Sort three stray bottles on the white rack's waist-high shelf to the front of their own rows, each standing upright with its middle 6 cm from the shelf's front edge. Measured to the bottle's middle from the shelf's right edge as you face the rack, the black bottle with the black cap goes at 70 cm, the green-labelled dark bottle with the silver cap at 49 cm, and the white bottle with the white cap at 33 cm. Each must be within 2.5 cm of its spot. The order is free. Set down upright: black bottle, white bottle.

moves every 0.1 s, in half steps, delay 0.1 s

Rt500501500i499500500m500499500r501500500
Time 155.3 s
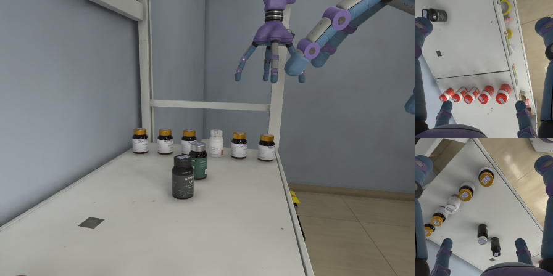C514 R554502491500600500491500400195t500390679i609500679m500609679r391500679 L553502343468590529593523530196t500610679i610500679m500390679r390500679

R499504488496502502500t500512500i488500500m500488500r512500500 L500500492500498500500
R500512470490506507500 L503500478500496500500
R499518444479510513500t500510499i489500499m500490499r511500499 L504500458500494500500
R499520418471512516500t500506499i490500499m500490499r510500499 L507500442500492500500
R496520400461514518500t500505500i489500500m500489500r511500500 L508500428500490500500
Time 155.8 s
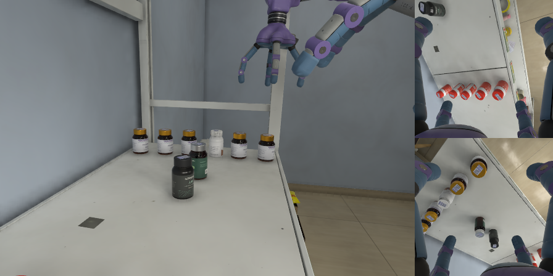C514 R554505482493599490486489402172t500404679i595500679m500596679r405500679 L554502337467590528592523533196t500610679i610500679m500390679r390500679

R492520393453516517500t500505500i488500500m500488500r512500500 L509500418500488500500
R486516397447518515500t500507500i487500500m500487500r513500500 L509500416500486500500
R480514403443518513500t500508500i488500500m500488500r512500500 L509500416500486500500
R473516410439516512500t500509500i488500500m500488500r512500500 L509500422500488500500
R469520420439514510500t500509500i488500500m500488500r512500500 L508500432500490500500
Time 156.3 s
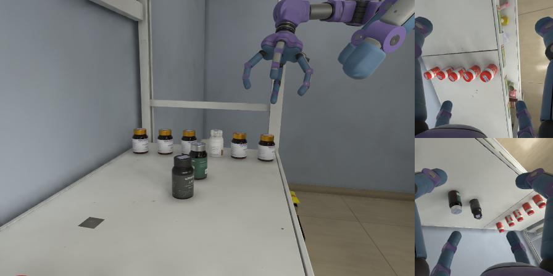C514 R550509455476584451476447419142t500415679i576500679m500577679r424500679 L556502315464590524587523543196t500610679i610500679m500390679r390500679

R470520436444514507500t500509500i488500500m500488500r512500500 L505500450500492500500
R475520452454512505500t500510500i488500500m500488500r512500500 L504500466500494500500
R478520465460510504500t500509500i490500500m500489500r510500500 L501500480
R480520469462512504500t500511500i495500500m500495500r505500500 L501500488498498500500
R480522471458516506500t500512500i496500500m500496500r504500500 L500500492
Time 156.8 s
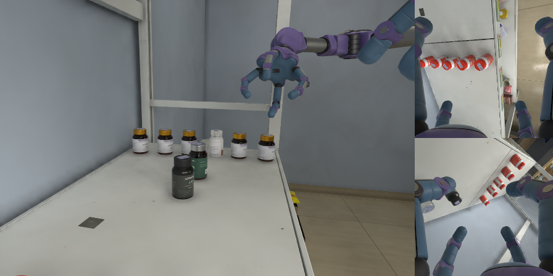C514 R543513440466555424472417452110t500430679i559500679m500559679r441500679 L557502305463590523585523548196t500610679i610500679m500390679r390500679

R478526473454518505500t500512500
R475526479452524505500t500504499i490500498m500490498r510500498
R475522480448530505500t500502500i499500500m500499500r501500500
R477518491452538503500t500502500
R476514503458542500500i504500501r496500501
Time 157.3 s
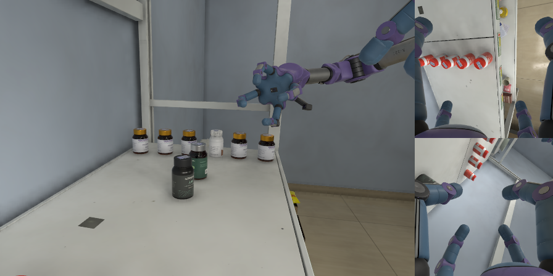C514 R537517433447518417471404498093t500441678i554500678m500554678r446500678 L557502304463590522585523548196t500610679i610500679m500390679r390500679

R475512511466544496500
R475510515472544492500
R479508515479540489500
R481510515485534487500
R483512513489530485500
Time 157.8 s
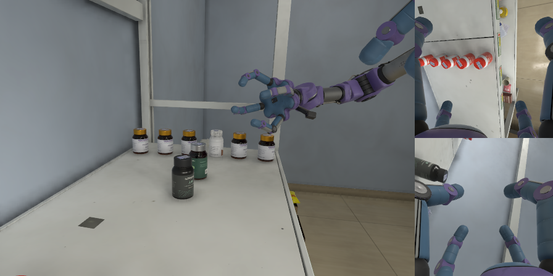C514 R530518437421502439472411535093t500444678i556500679m500556679r444500679 L557502304463590522585523548196t500610679i610500679m500390679r390500679

R481514513491532479500
R481514513492536473500
R479518511494536468500
R478518507496532466500
R474518504498528464500
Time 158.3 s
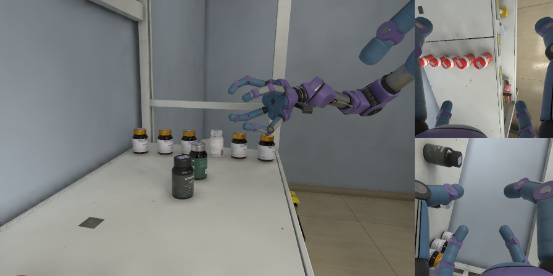C514 R524523441408518465465421550093t500444678i556500679m500556679r443500679 L557502304463590522585523548196t500610679i610500679m500390679r390500679

R470520504500526462500
R466524504500524460500
R462528506500522458500
R457532508503520454500
R457538508503520452500
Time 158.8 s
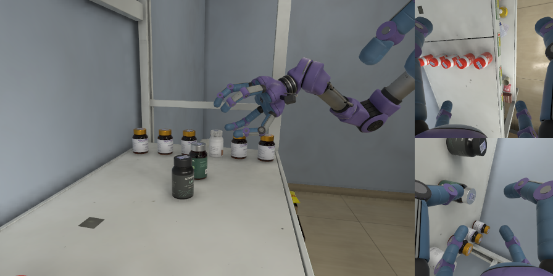C514 R515531443415550483451436560093t500444678i557500679m500556679r443500679 L557502304463590522585523548196t500610679i610500679m500390679r390500679

R461540508503518454500
R469538508505514456500
R480530507504510464500
R488520503504508474500
R494512502503504484500
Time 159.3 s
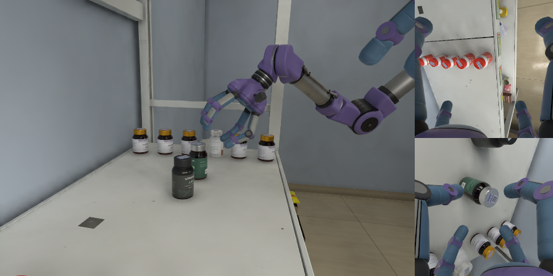C514 R508541445438578493438456565093t500444678i556500679m500556679r443500679 L557502304463590522585523548196t500610679i610500679m500390679r390500679

hold
hold
hold
R498502500
R488512499500500496500
R474526496500500492500
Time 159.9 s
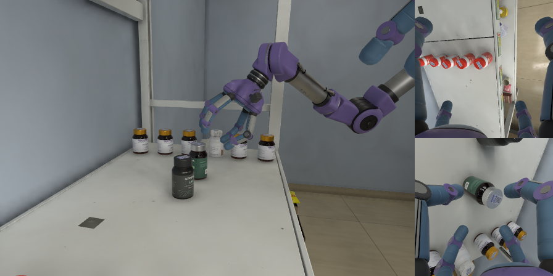C514 R507543445442581495436458565093t500444678i557500679m500556679r443500679 L557502304463590522585523548196t500610679i610500679m500390679r390500679

R460546496501500490500
R454562495501500488500
R460568496
R468566496500500496500t500504500i495500500m500495500r505500500
R482554497
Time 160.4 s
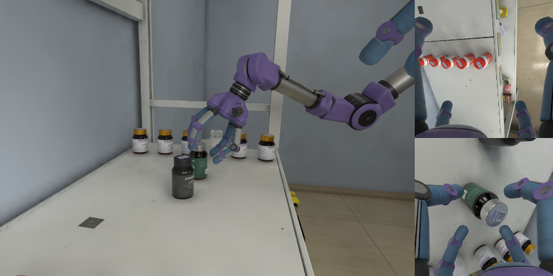C514 R498555444449586495433464565093t500444678i557500679m500556679r443500679 L557502304463590522584523548196t500610679i610500679m500390679r390500679

R488536499t500504500i495500500m500495500r505500500
R496520500t500504500i495500500m500495500r505500500
Rt500504500
Rt500506498i490500497m500490497r510500497
Rt500501500i499500500m500499500r501500500
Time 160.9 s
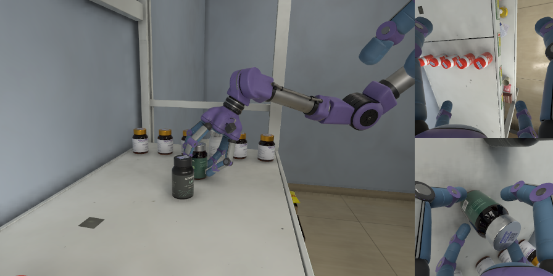C514 R495564444450586495433465565079t500450678i549500679m500549679r451500679 L557502304463590522585523548196t500610679i610500679m500390679r390500679

Rt500504499i492500498m500493498r508500498
Rt500502501i498500501m500498501r502500501
Rt500502501m500498501
Rt500502501i498500501m500498501r502500501
Rt500504501i497500501m500497501r503500501
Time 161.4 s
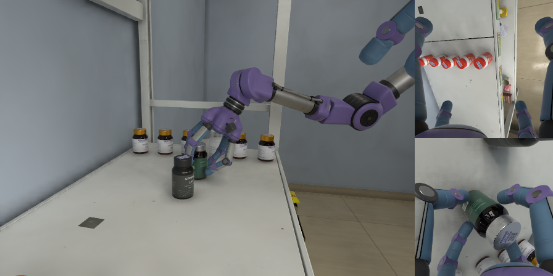C514 R495564444450586495433464565068t500455678i543500678m500543678r457500678 L557502304463590522585523548196t500610679i610500679m500390679r390500679

Rt500504500i496500500m500496500r504500500
Rt500505500i496500500m500496500r504500500
Rt500505500i495500500m500495500r505500500
Rt500505500i501500500m500496500
Rt500502499i497500499m500497499r503500499
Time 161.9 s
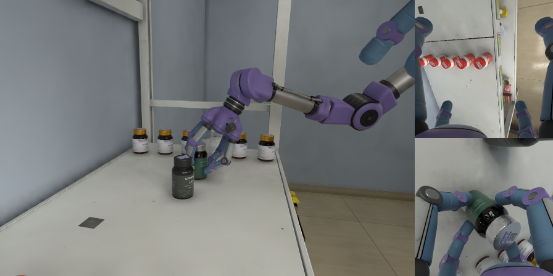C514 R495564444450586495433464565057t500461679i539500679m500538679r462500679 L557502304463590522585523548196t500610679i610500679m500390679r390500679

Rt500505497i490500496m500491496r509500496
Rt500509496i484500494m500485494r514500494
Rt500511495i483500493m500485493r516500493
Ri485500494m500486494
Rt500510496
hold
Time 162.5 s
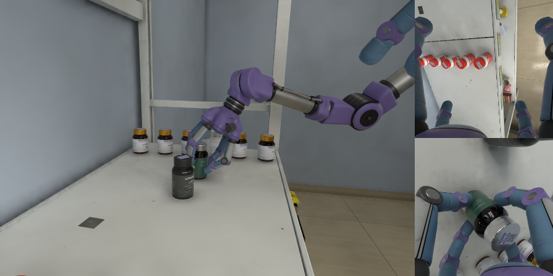C514 R495564444450586495433464565054t500462678i537500678m500536678r463500678 L557502304463590522585523548196t500610679i610500679m500390679r390500679

R500498500
R500492500
R500482500
R500470500
R500464500
R500468502
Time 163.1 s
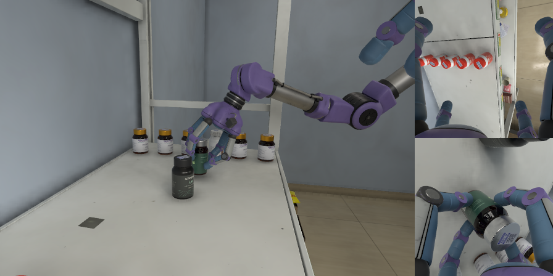C514 R495559444449586495433464565053t500462678i537500678m500536678r463500678 L557502304463590522585523548196t500610679i610500679m500390679r390500679

R500476502
R500486500
hold
hold
hold
R513500489
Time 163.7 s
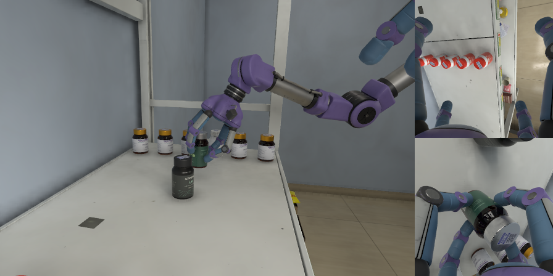C514 R495555444450586495433464565053t500462678i537500678m500536678r463500678 L557502304463590522585523548196t500610679i610500679m500390679r390500679

R528500474
R547502455500498498500
R560502439500496498500
R570502430500496498500
R576500426500496496500
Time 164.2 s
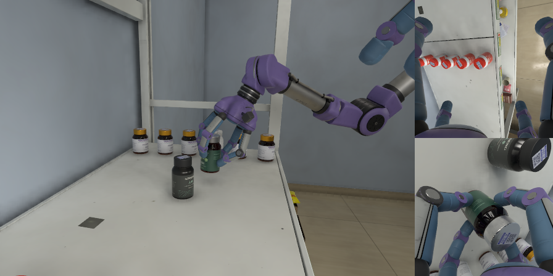C514 R506555433450586494431465564053t500462678i537500678m500536678r463500678 L557502304463590522585523548196t500610679i610500679m500390679r390500679

R578502426502496496500i486501494m500487495r515499493
R576504426502494496500
R576506426500494496500
R572508428500496496500
R566514436500496496500
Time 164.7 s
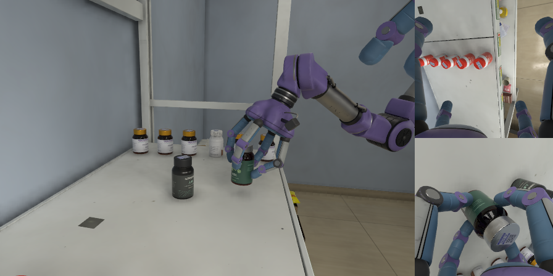C514 R527556414452587493428466560053t500462678i536500678m499536678r463499678 L557502304463590522585523548196t500610679i610500679m500390679r390500679

R557520443
R545526457500498498500
R532530468
R517528483
R508522492
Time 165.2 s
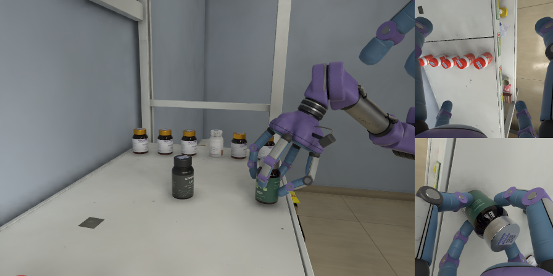C514 R539562402454588492426466559053t500462678i536500678m499536678r463499678 L557502304463590522585523548196t500610679i610500679m500390679r390500679

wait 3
R500504500t500507497i490500496m501490496r512499495
Rt500503499i496500499m500497499r504500499
Rt500499500i501500500m500501500r499500500
Rt500497500i503500500m500503500r497500500
Rt500495500i505500500m500504500r495500500
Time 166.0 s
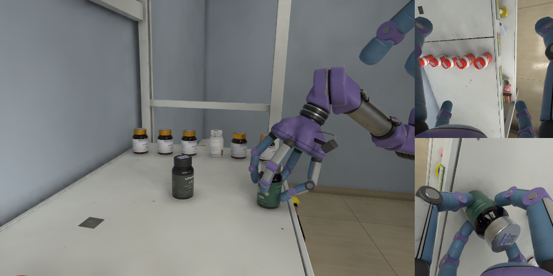C514 R540564401454588492426467559056t500462678i538500678m500538678r462500678 L557502304463590522585523548196t500610679i610500679m500390679r390500679

Rt500485500i515500500m500515500r485500500
Rt500488501i513500501r487500501
Rm500510501
hold
hold
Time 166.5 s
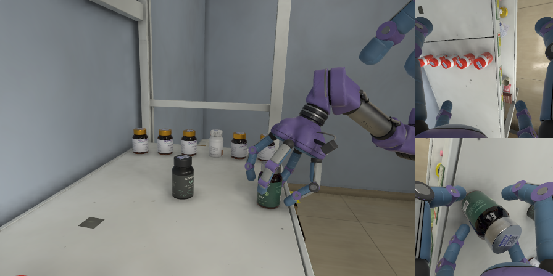C514 R539565401454588492426467559085t500448679i552500679m500553679r448500679 L557502304463590522585523548196t500610679i610500679m500390679r390500679

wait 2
R500482500t500496500i504500500m500504500r495500500
R498460500
R498432500
R500414502r499500500
R498400508500502500500i501500500
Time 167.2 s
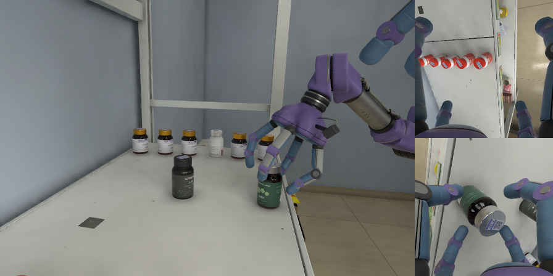C514 R539554402453588492426466559093t500444679i556500679m500556679r443500679 L557502304463590522585523548196t500610679i610500679m500390679r390500679

R495404520500504500500
R489430551502506500500
R485460583502508500500
R480482603502510500500
R480494607502508500500
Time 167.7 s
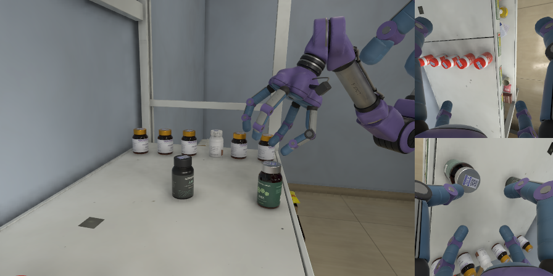C514 R537536415452588495430465562093t500444679i557500679m500557679r443500679 L557502304463590522585523548196t500610679i610500679m500390679r390500679

R480500607502508502500
R482500607502508502500
R482500605502508502500
R480498605500510502500
R480500605500510502500
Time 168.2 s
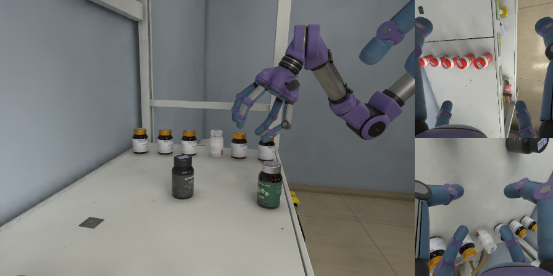C514 R532536443450587500436463567093t500444679i557500679m500557679r443500679 L557502304463590522584523548196t500610679i610500679m500390679r390500679

R482500605502508502500
R482500605502508502500
R482498607502508502500
R482500607502508502500
R482500603502508502500
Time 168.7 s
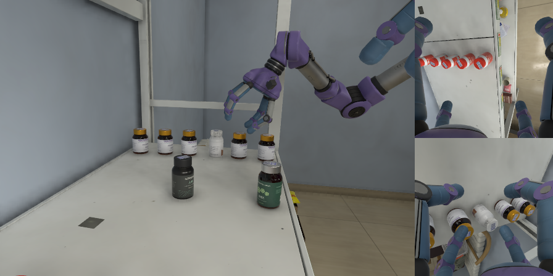C514 R527535472449586506442461571093t500444679i557500679m500557679r443500679 L557502304463590522584523548196t500610679i610500679m500390679r390500679

R482500597500508502500
R483498587500506502500
R488498567500506502500
R491498546
R497500524
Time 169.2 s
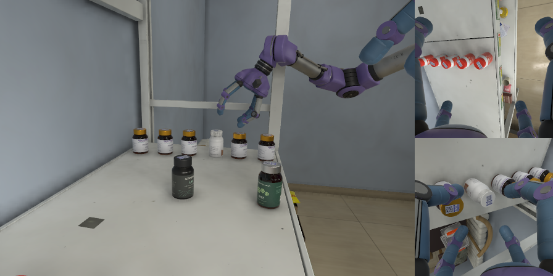C514 R523535494448585510447460575093t500444679i557500679m500557679r443500679 L557502304463590522584523548196t500610679i610500679m500390679r390500679

R500500508
hold
R500500500502500500500
hold
hold
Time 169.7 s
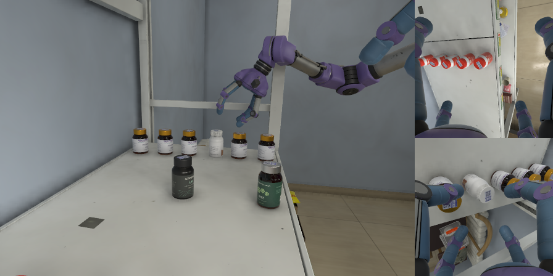C514 R522535496448585510447459575093t500444679i557500679m500557679r443500679 L557502304463590522585523548196t500610679i610500679m500390679r390500679

R492514500500500498500
R484532503498500496500
R474550504498502494500
R470562506498502492500
R468572506498500492500
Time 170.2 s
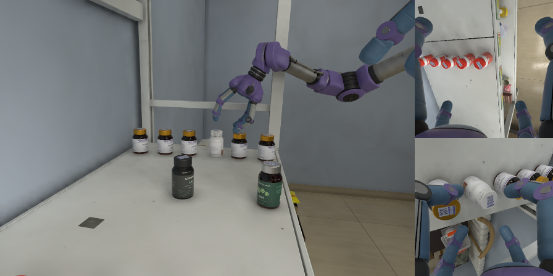C514 R518543497452587509446462575093t500444679i557500679m500557679r443500679 L557502304463590522584523548196t500610679i610500679m500390679r390500679

R468574506500500494500
R474570504
R478560503t500505500i495500500m500495500r505500500
R484546505
R490532503500500500500t500505500i495500500m500494500r505500500
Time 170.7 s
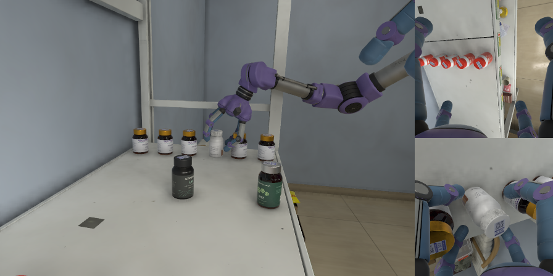C514 R511561498456589509444465575088t500446679i554500679m500554679r446500679 L557502304463590522584523548196t500610679i610500679m500390679r390500679

R496516502t500504500i495500500m500495500r505500500
Rt500504499i496500499m500495499r505500499
Rt500502500i497500500m500498500r503500500
R500500500t500504499i494500499m500494499r506500499
Rt500504500i496500500m500496500r504500500
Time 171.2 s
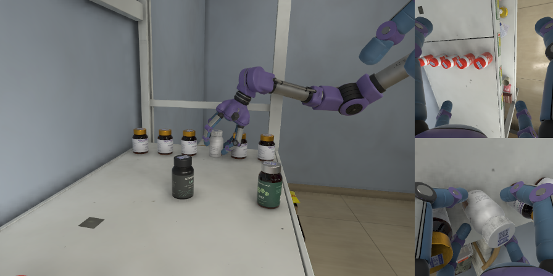C514 R510564498456589509444465575076t500452679i548500678m500548679r452500679 L557502304463590522585523548196t500610679i610500679m500390679r390500679

Rt500504500i496500500m500496500r504500500
Rt500504501i497500501m500496501r504500501
Rt500504500i496500500m500496500r504500500
Rt500505500i496500500m500495500r505500500
Rt500505500i495500500m500495500r505500500
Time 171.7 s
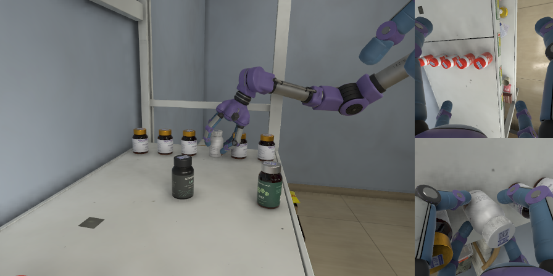C514 R510564498456589509444465575063t500459679i542500679m500541679r459500679 L557502304463590522585523548196t500610679i610500679m500390679r390500679

Rt500505500i496500500m500495500r505500500
Rt500505500i496500500m500495500r505500500
Rt500500499i495500500m500499500r505500500
Rt500499499i499500500r500500499
Rt500505498i495500498m500492497r506500497
Rt500510497i488500495m500486495r513500495
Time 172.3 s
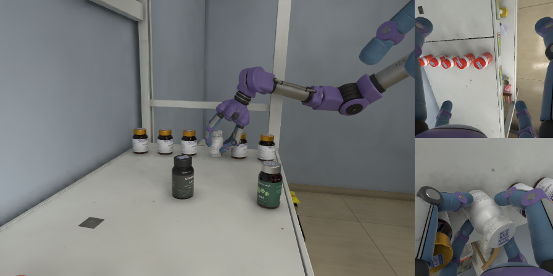C514 R510564498456589509444465575056t500462678i537500679m500538679r463500679 L557502304463590522585523548196t500610679i610500679m500390679r390500679

Rt500513496i484500493m500482493r518500493
Rm500483493
R500498500
R500486500r516499493
R500468500
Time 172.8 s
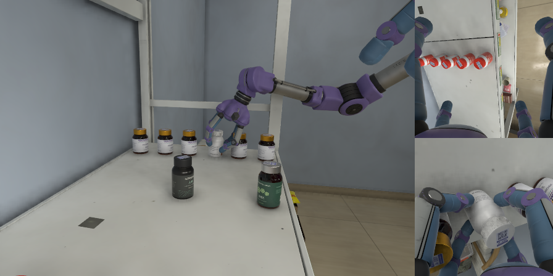C514 R510564498456589509444465575051t500465679i536500678m500535679r465501678 L557502304463590522585523548196t500610679i610500679m500390679r390500679

R500446500
R500434500
R500438500
R498454500
R498476500
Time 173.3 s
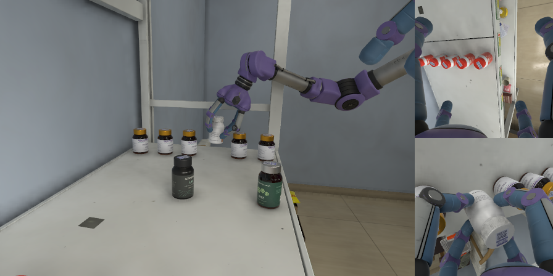C514 R510550498455589509444465575051t500465679i536500678m500535679r465500678 L557502304463590522585523548196t500610679i610500679m500390679r390500679

hold
hold
hold
R502482496
R509464488
R524454465t500512495i486502495
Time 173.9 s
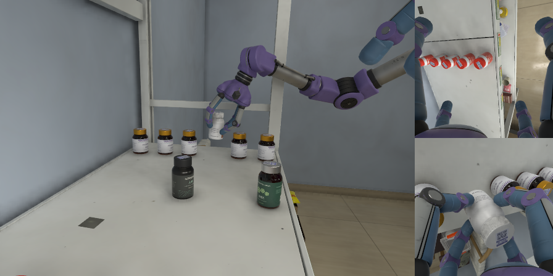C514 R511545497455589509445465575051t500465679i536500678m500535679r465500678 L557502304463590522585523548196t500610679i610500679m500390679r390500679

R538462438500498500500
R551484419500494498500
R555506411500492496500
R558524407500492496500
R558532407500492496500
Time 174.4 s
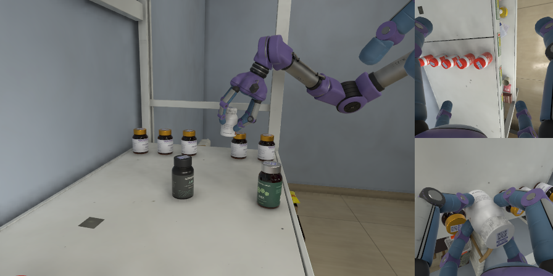C514 R522540479456589507441465573051t500465679i536500678m500535679r465500678 L557502304463590522585523548196t500610679i610500679m500390679r390500679

R557538409498494496500
R555538409498494496500
R555542411500492496500
R553542415500492496500
R549544425500492496500
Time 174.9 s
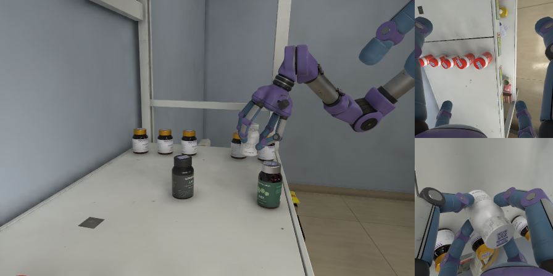C514 R537551455457590505436466569051t500465679i536500678m500535679r465500678 L557502304463590522585523548196t500610679i610500679m500390679r390500679

R540544434500494496500
R531546452500496496500
R522542465
R513534481
R507524490t500513494m499485494
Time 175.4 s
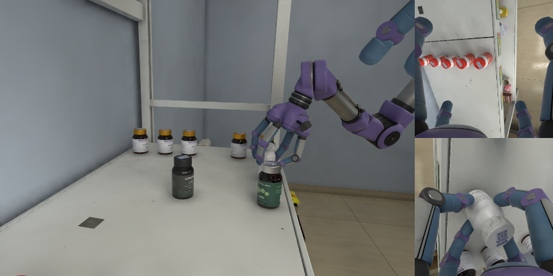C514 R546562442459591503432468566051t500465679i536500678m500535679r465500678 L557502304463590522585523548196t500610679i610500679m500390679r390500679

R502512496
R500504500
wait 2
R500502500t500506498i493500498m500492497r508499497
Rt500501500i499500500m500499500r501500500
Rt500498500i502500500m500502500r498500500
Rt500496500i504500500m500504500r496500500
Rt500489500i510500500m500510500r489500500
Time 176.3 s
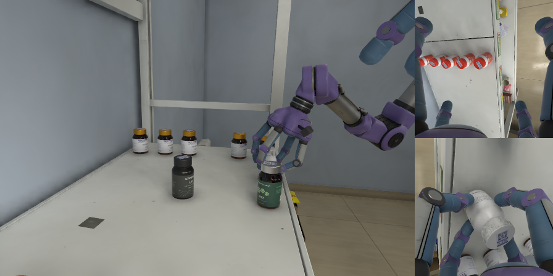C514 R546564441459591503432468566054t500464679i537501679m500537679r464501679 L557502304463590522585523548196t500610679i610500679m500390679r390500679

Rt500483500i516499500m500516500r483499500
Rt500488500i512499500m500512500r487499500
hold
Rr498500500
Ri501500500
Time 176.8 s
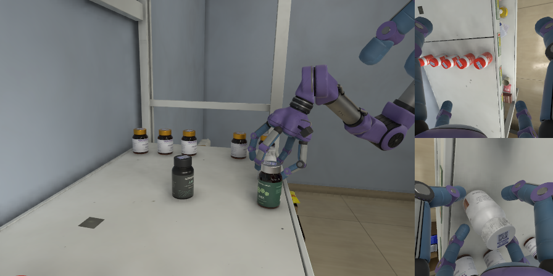C514 R546564441459591503432468566085t500448679i552500679m500553679r447500679 L557502304463590522585523548196t500610679i610500679m500390679r390500679

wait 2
R500482500t500496500i504500500m500504500r496500500
R500458500
R500428502
R498408500
R486398493498496504500i501500500
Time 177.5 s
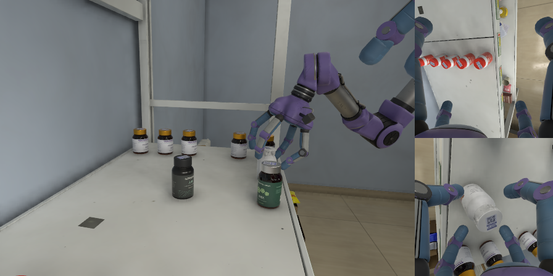C514 R546554441459591503432467566093t500444679i556500679m500556679r444500679 L557502304463590522585523548196t500610679i610500679m500390679r390500679

R469404484498492506500
R442440469496492508500
R417482453495490510500
R405506446495490512500
R403512446495488514500
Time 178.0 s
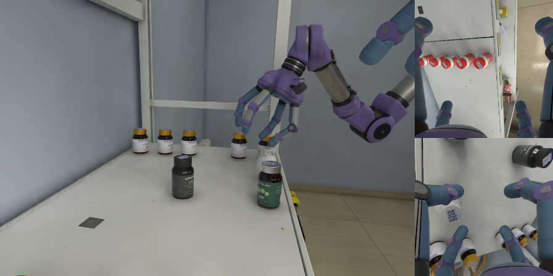C514 R532538433454588497430465562093t500444679i557500679m500557679r443500679 L557502304463590522585523548196t500610679i610500679m500390679r390500679

R403516446495488514500
R403516446495490514500
R409516449497490514500
R417514455497490514500
R436510466497492512500
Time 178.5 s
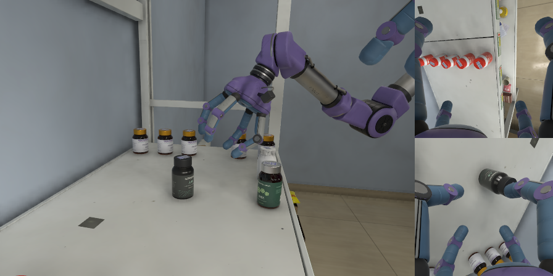C514 R507541419447584489427461557093t500444679i557500679m500557679r443500679 L557502304463590522584523548196t500610679i610500679m500390679r390500679

R457506477497494510500
R479504487
hold
hold
hold
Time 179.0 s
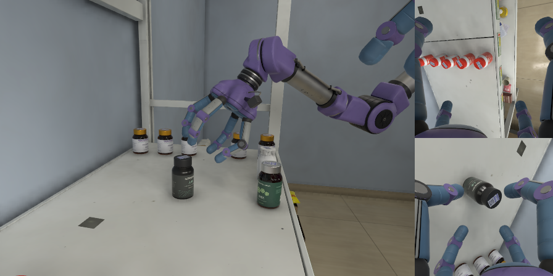C514 R499542415443581486427458555093t500444679i557500679m500557679r443500679 L557502304463590522585523548196t500610679i610500679m500390679r390500679

R500502500
hold
R500502500
hold
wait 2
R488514497500500498500
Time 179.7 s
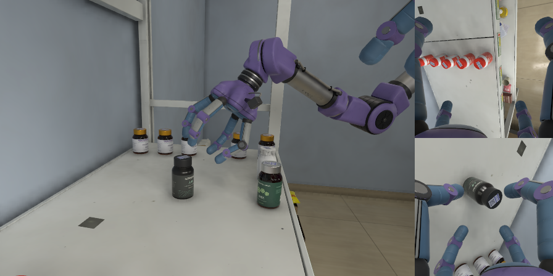C514 R499543415443581486427458555093t500444679i557500679m500557679r443500679 L557502304463590522585523548196t500610679i610500679m500390679r390500679

R474528492500500494500
R461548490503502490500
R453560489503502490500
R459566490502500492500
R470562492t500505500i495500500m500494500r505500500
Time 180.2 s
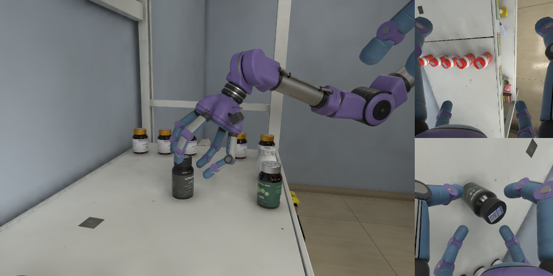C514 R490554412449585487425463555093t500444679i557500679m500557679r443500679 L557502304463590522584523548196t500610679i610500679m500390679r390500679

R482550495
R490536497t500505500i495500500m500494500r505500500
R496520500t500504500i495500500m500496500r505500500
Rt500502500i497500500m500496499
Rt500506499i492500498m500491498r509500498
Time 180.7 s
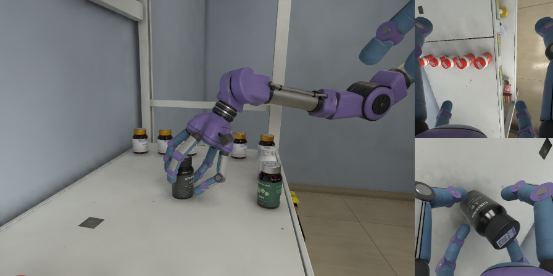C514 R487564411449585487425463554079t500450679i550500679m500550679r450500679 L557502304463590522585523548196t500610679i610500679m500390679r390500679

Rt500502499i497500499m500496499r503500499
Rt500500501i500500501m500502501r499500501
Rt500498501r497500501
Ri502500501
R500498500
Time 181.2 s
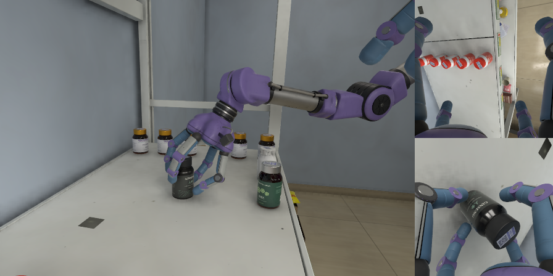C514 R487564412449585487425463554076t500452679i548500679m500548679r452500679 L557502304463590522585523548196t500610679i610500679m500390679r390500679

hold
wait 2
Rt500505500i495500500m500494500r505500500
hold
Rt500505500i495500500m500494500
Rt500505500i494500500m500494500r505500500
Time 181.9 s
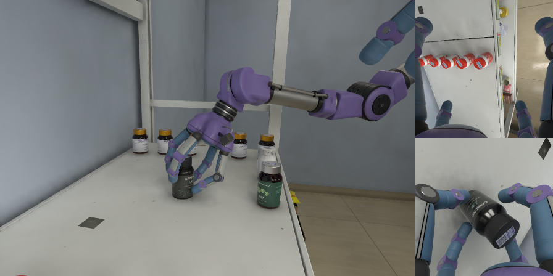C514 R487564412449585487425463554068t500456679i544500679m500544679r456500679 L557502304463590522585523548196t500610679i610500679m500390679r390500679

Rt500505500i495500500m500494500
Rt500505500i494500500m500494500r505500500
Rt500505500i494500500m500494500r505500500
Rt500500499i494500499m500499499r505500500
Rt500502499i497500499m501496498r501500499
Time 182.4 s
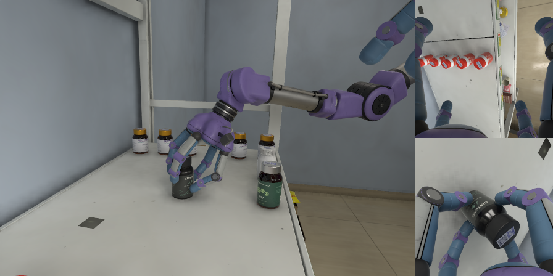C514 R487564412449585487425463554057t500462680i538500680m499538680r462500679 L557502304463590522585523548196t500610679i610500679m500390679r390500679

Rt500507497i492500496m501490496r507500497
Rt500512496i486500494m501484494r513500495
Rt500513495i483500493m500481492r516500493
hold
hold
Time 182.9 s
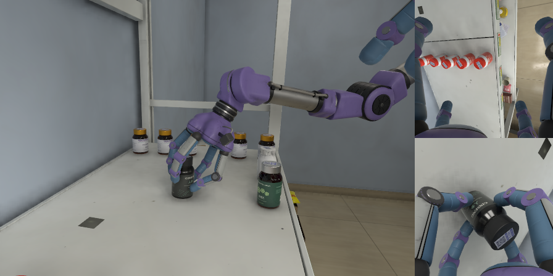C514 R487564412449585487425463554054t500463679i536500678m499536679r463500678 L557502304463590522585523548196t500610679i610500679m500390679r390500679

Rm501483493r515500494
hold
R500496500
R500488500
R500476500
R500468500
R500466500
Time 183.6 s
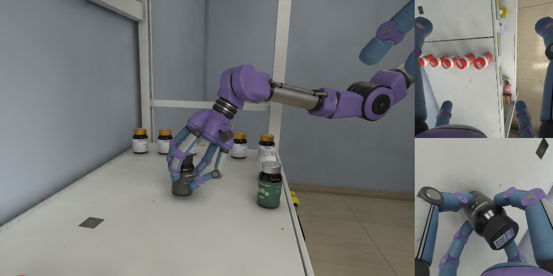C514 R487561412449585487425463554054t500463679i536500678m499536678r463500678 L557502304463590522585523548196t500610679i610500679m500390679r390500679

R498470500
R498480500
R500490500
hold
hold
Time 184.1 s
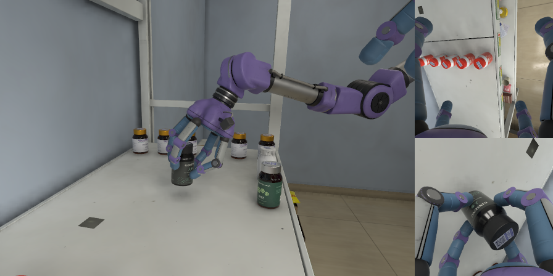C514 R486555412449585487425463554054t500463679i536500678m499536678r463500678 L557502304463590522585523548196t500610679i610500679m500390679r390500679

hold
R511500485500496500500
R524500467500492500500
R539500444500486500500
R550500429500482498500
R559500417502478498500m501484494
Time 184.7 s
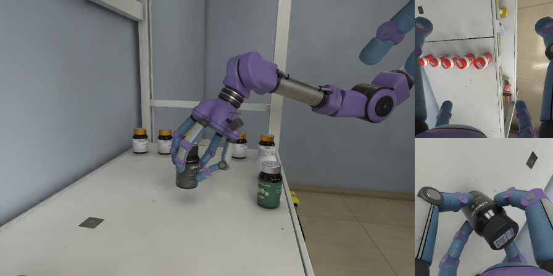C514 R491555405450585485422463550054t500463679i536500678m499536678r463500678 L557502304463590522585523548196t500610679i610500679m500390679r390500679

R563500414502478498500
R563500412502476498500
R563500412500476496500
R563500412500476496500
R563502412502478498500
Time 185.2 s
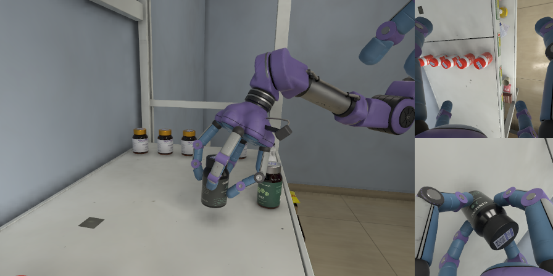C514 R508555382455586476413463532054t500463679i536500678m499536678r463500678 L557502304463590522585523548196t500610679i610500679m500390679r390500679

R563504412502478498500
R561506413500478498500
R555514423500478496500
R548518433500482498500
R537524448500488498500
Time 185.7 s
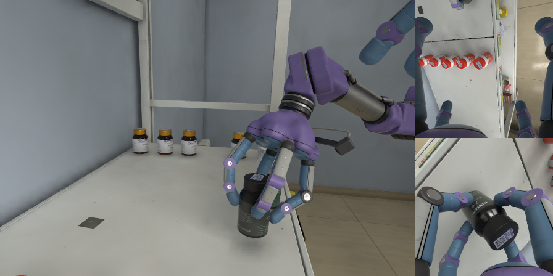C514 R524557359462587469407465513054t500463679i536500678m499536678r463500678 L557502304463590522585523548196t500610679i610500679m500390679r390500679

R528528462500494498500
R515528479
R509522490
R502512498
hold
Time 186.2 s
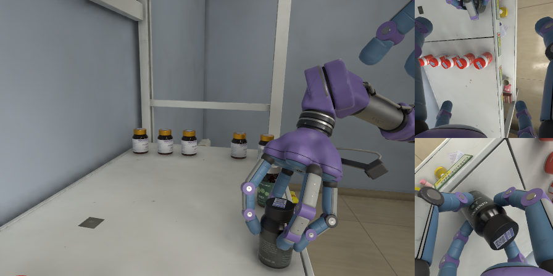C514 R531563350465588467406465508054t500463679i536500678m499536678r463500678 L557502304463590522585523548196t500610679i610500679m500390679r390500679

hold
hold
Rt500510496i488500495m500488496r512500495
Rt500503499i496500499m500496499r504500499
R500500500t500499500i501500500m500501500r499500500
Rt500497500i503500500m500503500r497500500
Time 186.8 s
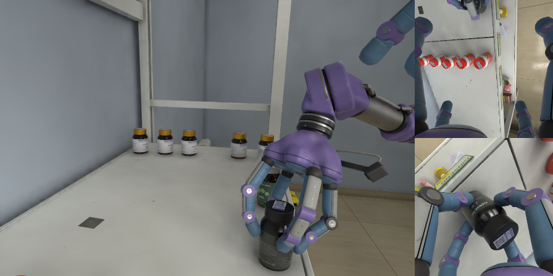C514 R531564350465588467406465508055t500462679i536500679m499537679r462500678 L557502304463590522585523548196t500610679i610500679m500390679r390500679

Rt500495500i505500500m500504500r495500500
Rt500485500i517500500m501516500r484500500
Rt500487500i514500500m501514500r487500500
Rt500492500m501510500r492500500
Rt500499500
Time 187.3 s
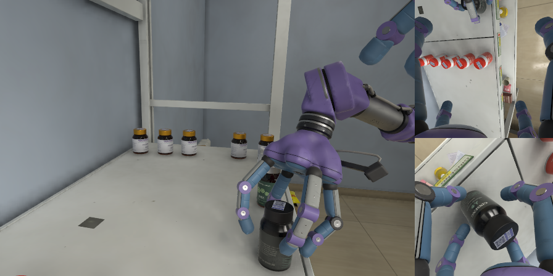C514 R531564350465587467406465508084t500447679i551500679m500551679r448500679 L557502304463590522585523548196t500610679i610500679m500390679r390500679

hold
R500498500t500495500i506500500m500506500r494500500
R500484502t500493500i507500500m500507500r493500500
R502466504r494500500
R506444508
R509426517500498500500
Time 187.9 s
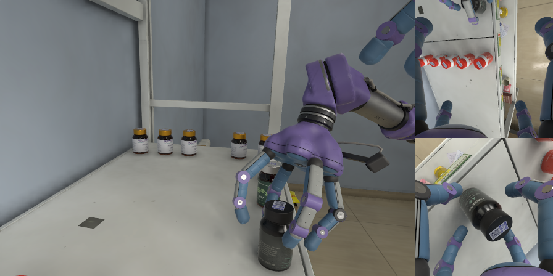C514 R531559351465587467407465508099t500441679i559500679m500559679r441500679 L557502304463590522585523548196t500610679i610500679m500390679r390500679

R516418533498498502500
R523420547496500506500
R529428560494500506500
R532436566494500506500
R532450568494500506500
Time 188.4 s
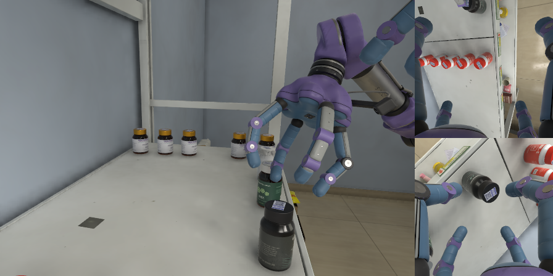C514 R537538362461584463408461509100t500440679i560500679m500560679r441500679 L557502304463590522585523548196t500610679i610500679m500390679r390500679

R532462562494500506500
R525476548496500504500
R516486535498500502500
R507494518
hold
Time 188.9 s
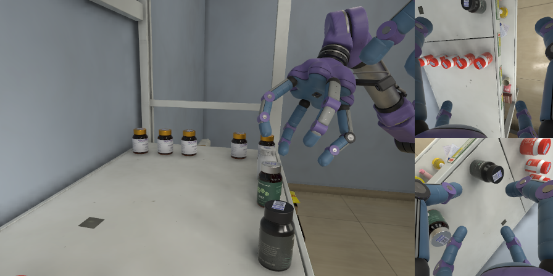C514 R543530375457580459410457511100t500440679i560500679m500560679r441500679 L557502304463590522585523548196t500610679i610500679m500390679r390500679

R500500500
hold
hold
hold
hold
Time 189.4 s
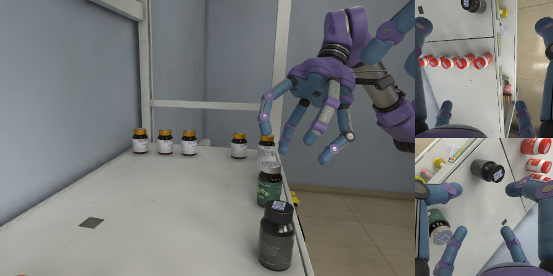C514 R543530375457581460410458511100t500440679i560500679m500560679r441500679 L557502304463590522585523548196t500610679i610500679m500390679r390500679

hold
hold
hold
hold
hold
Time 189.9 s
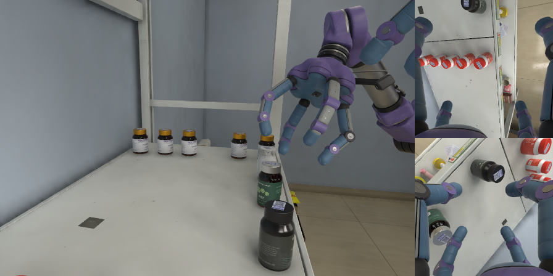C514 R543530375457581460410458511100t500440679i560500679m500560679r441500679 L557502304463590522585523548196t500610679i610500679m500390679r390500679

done
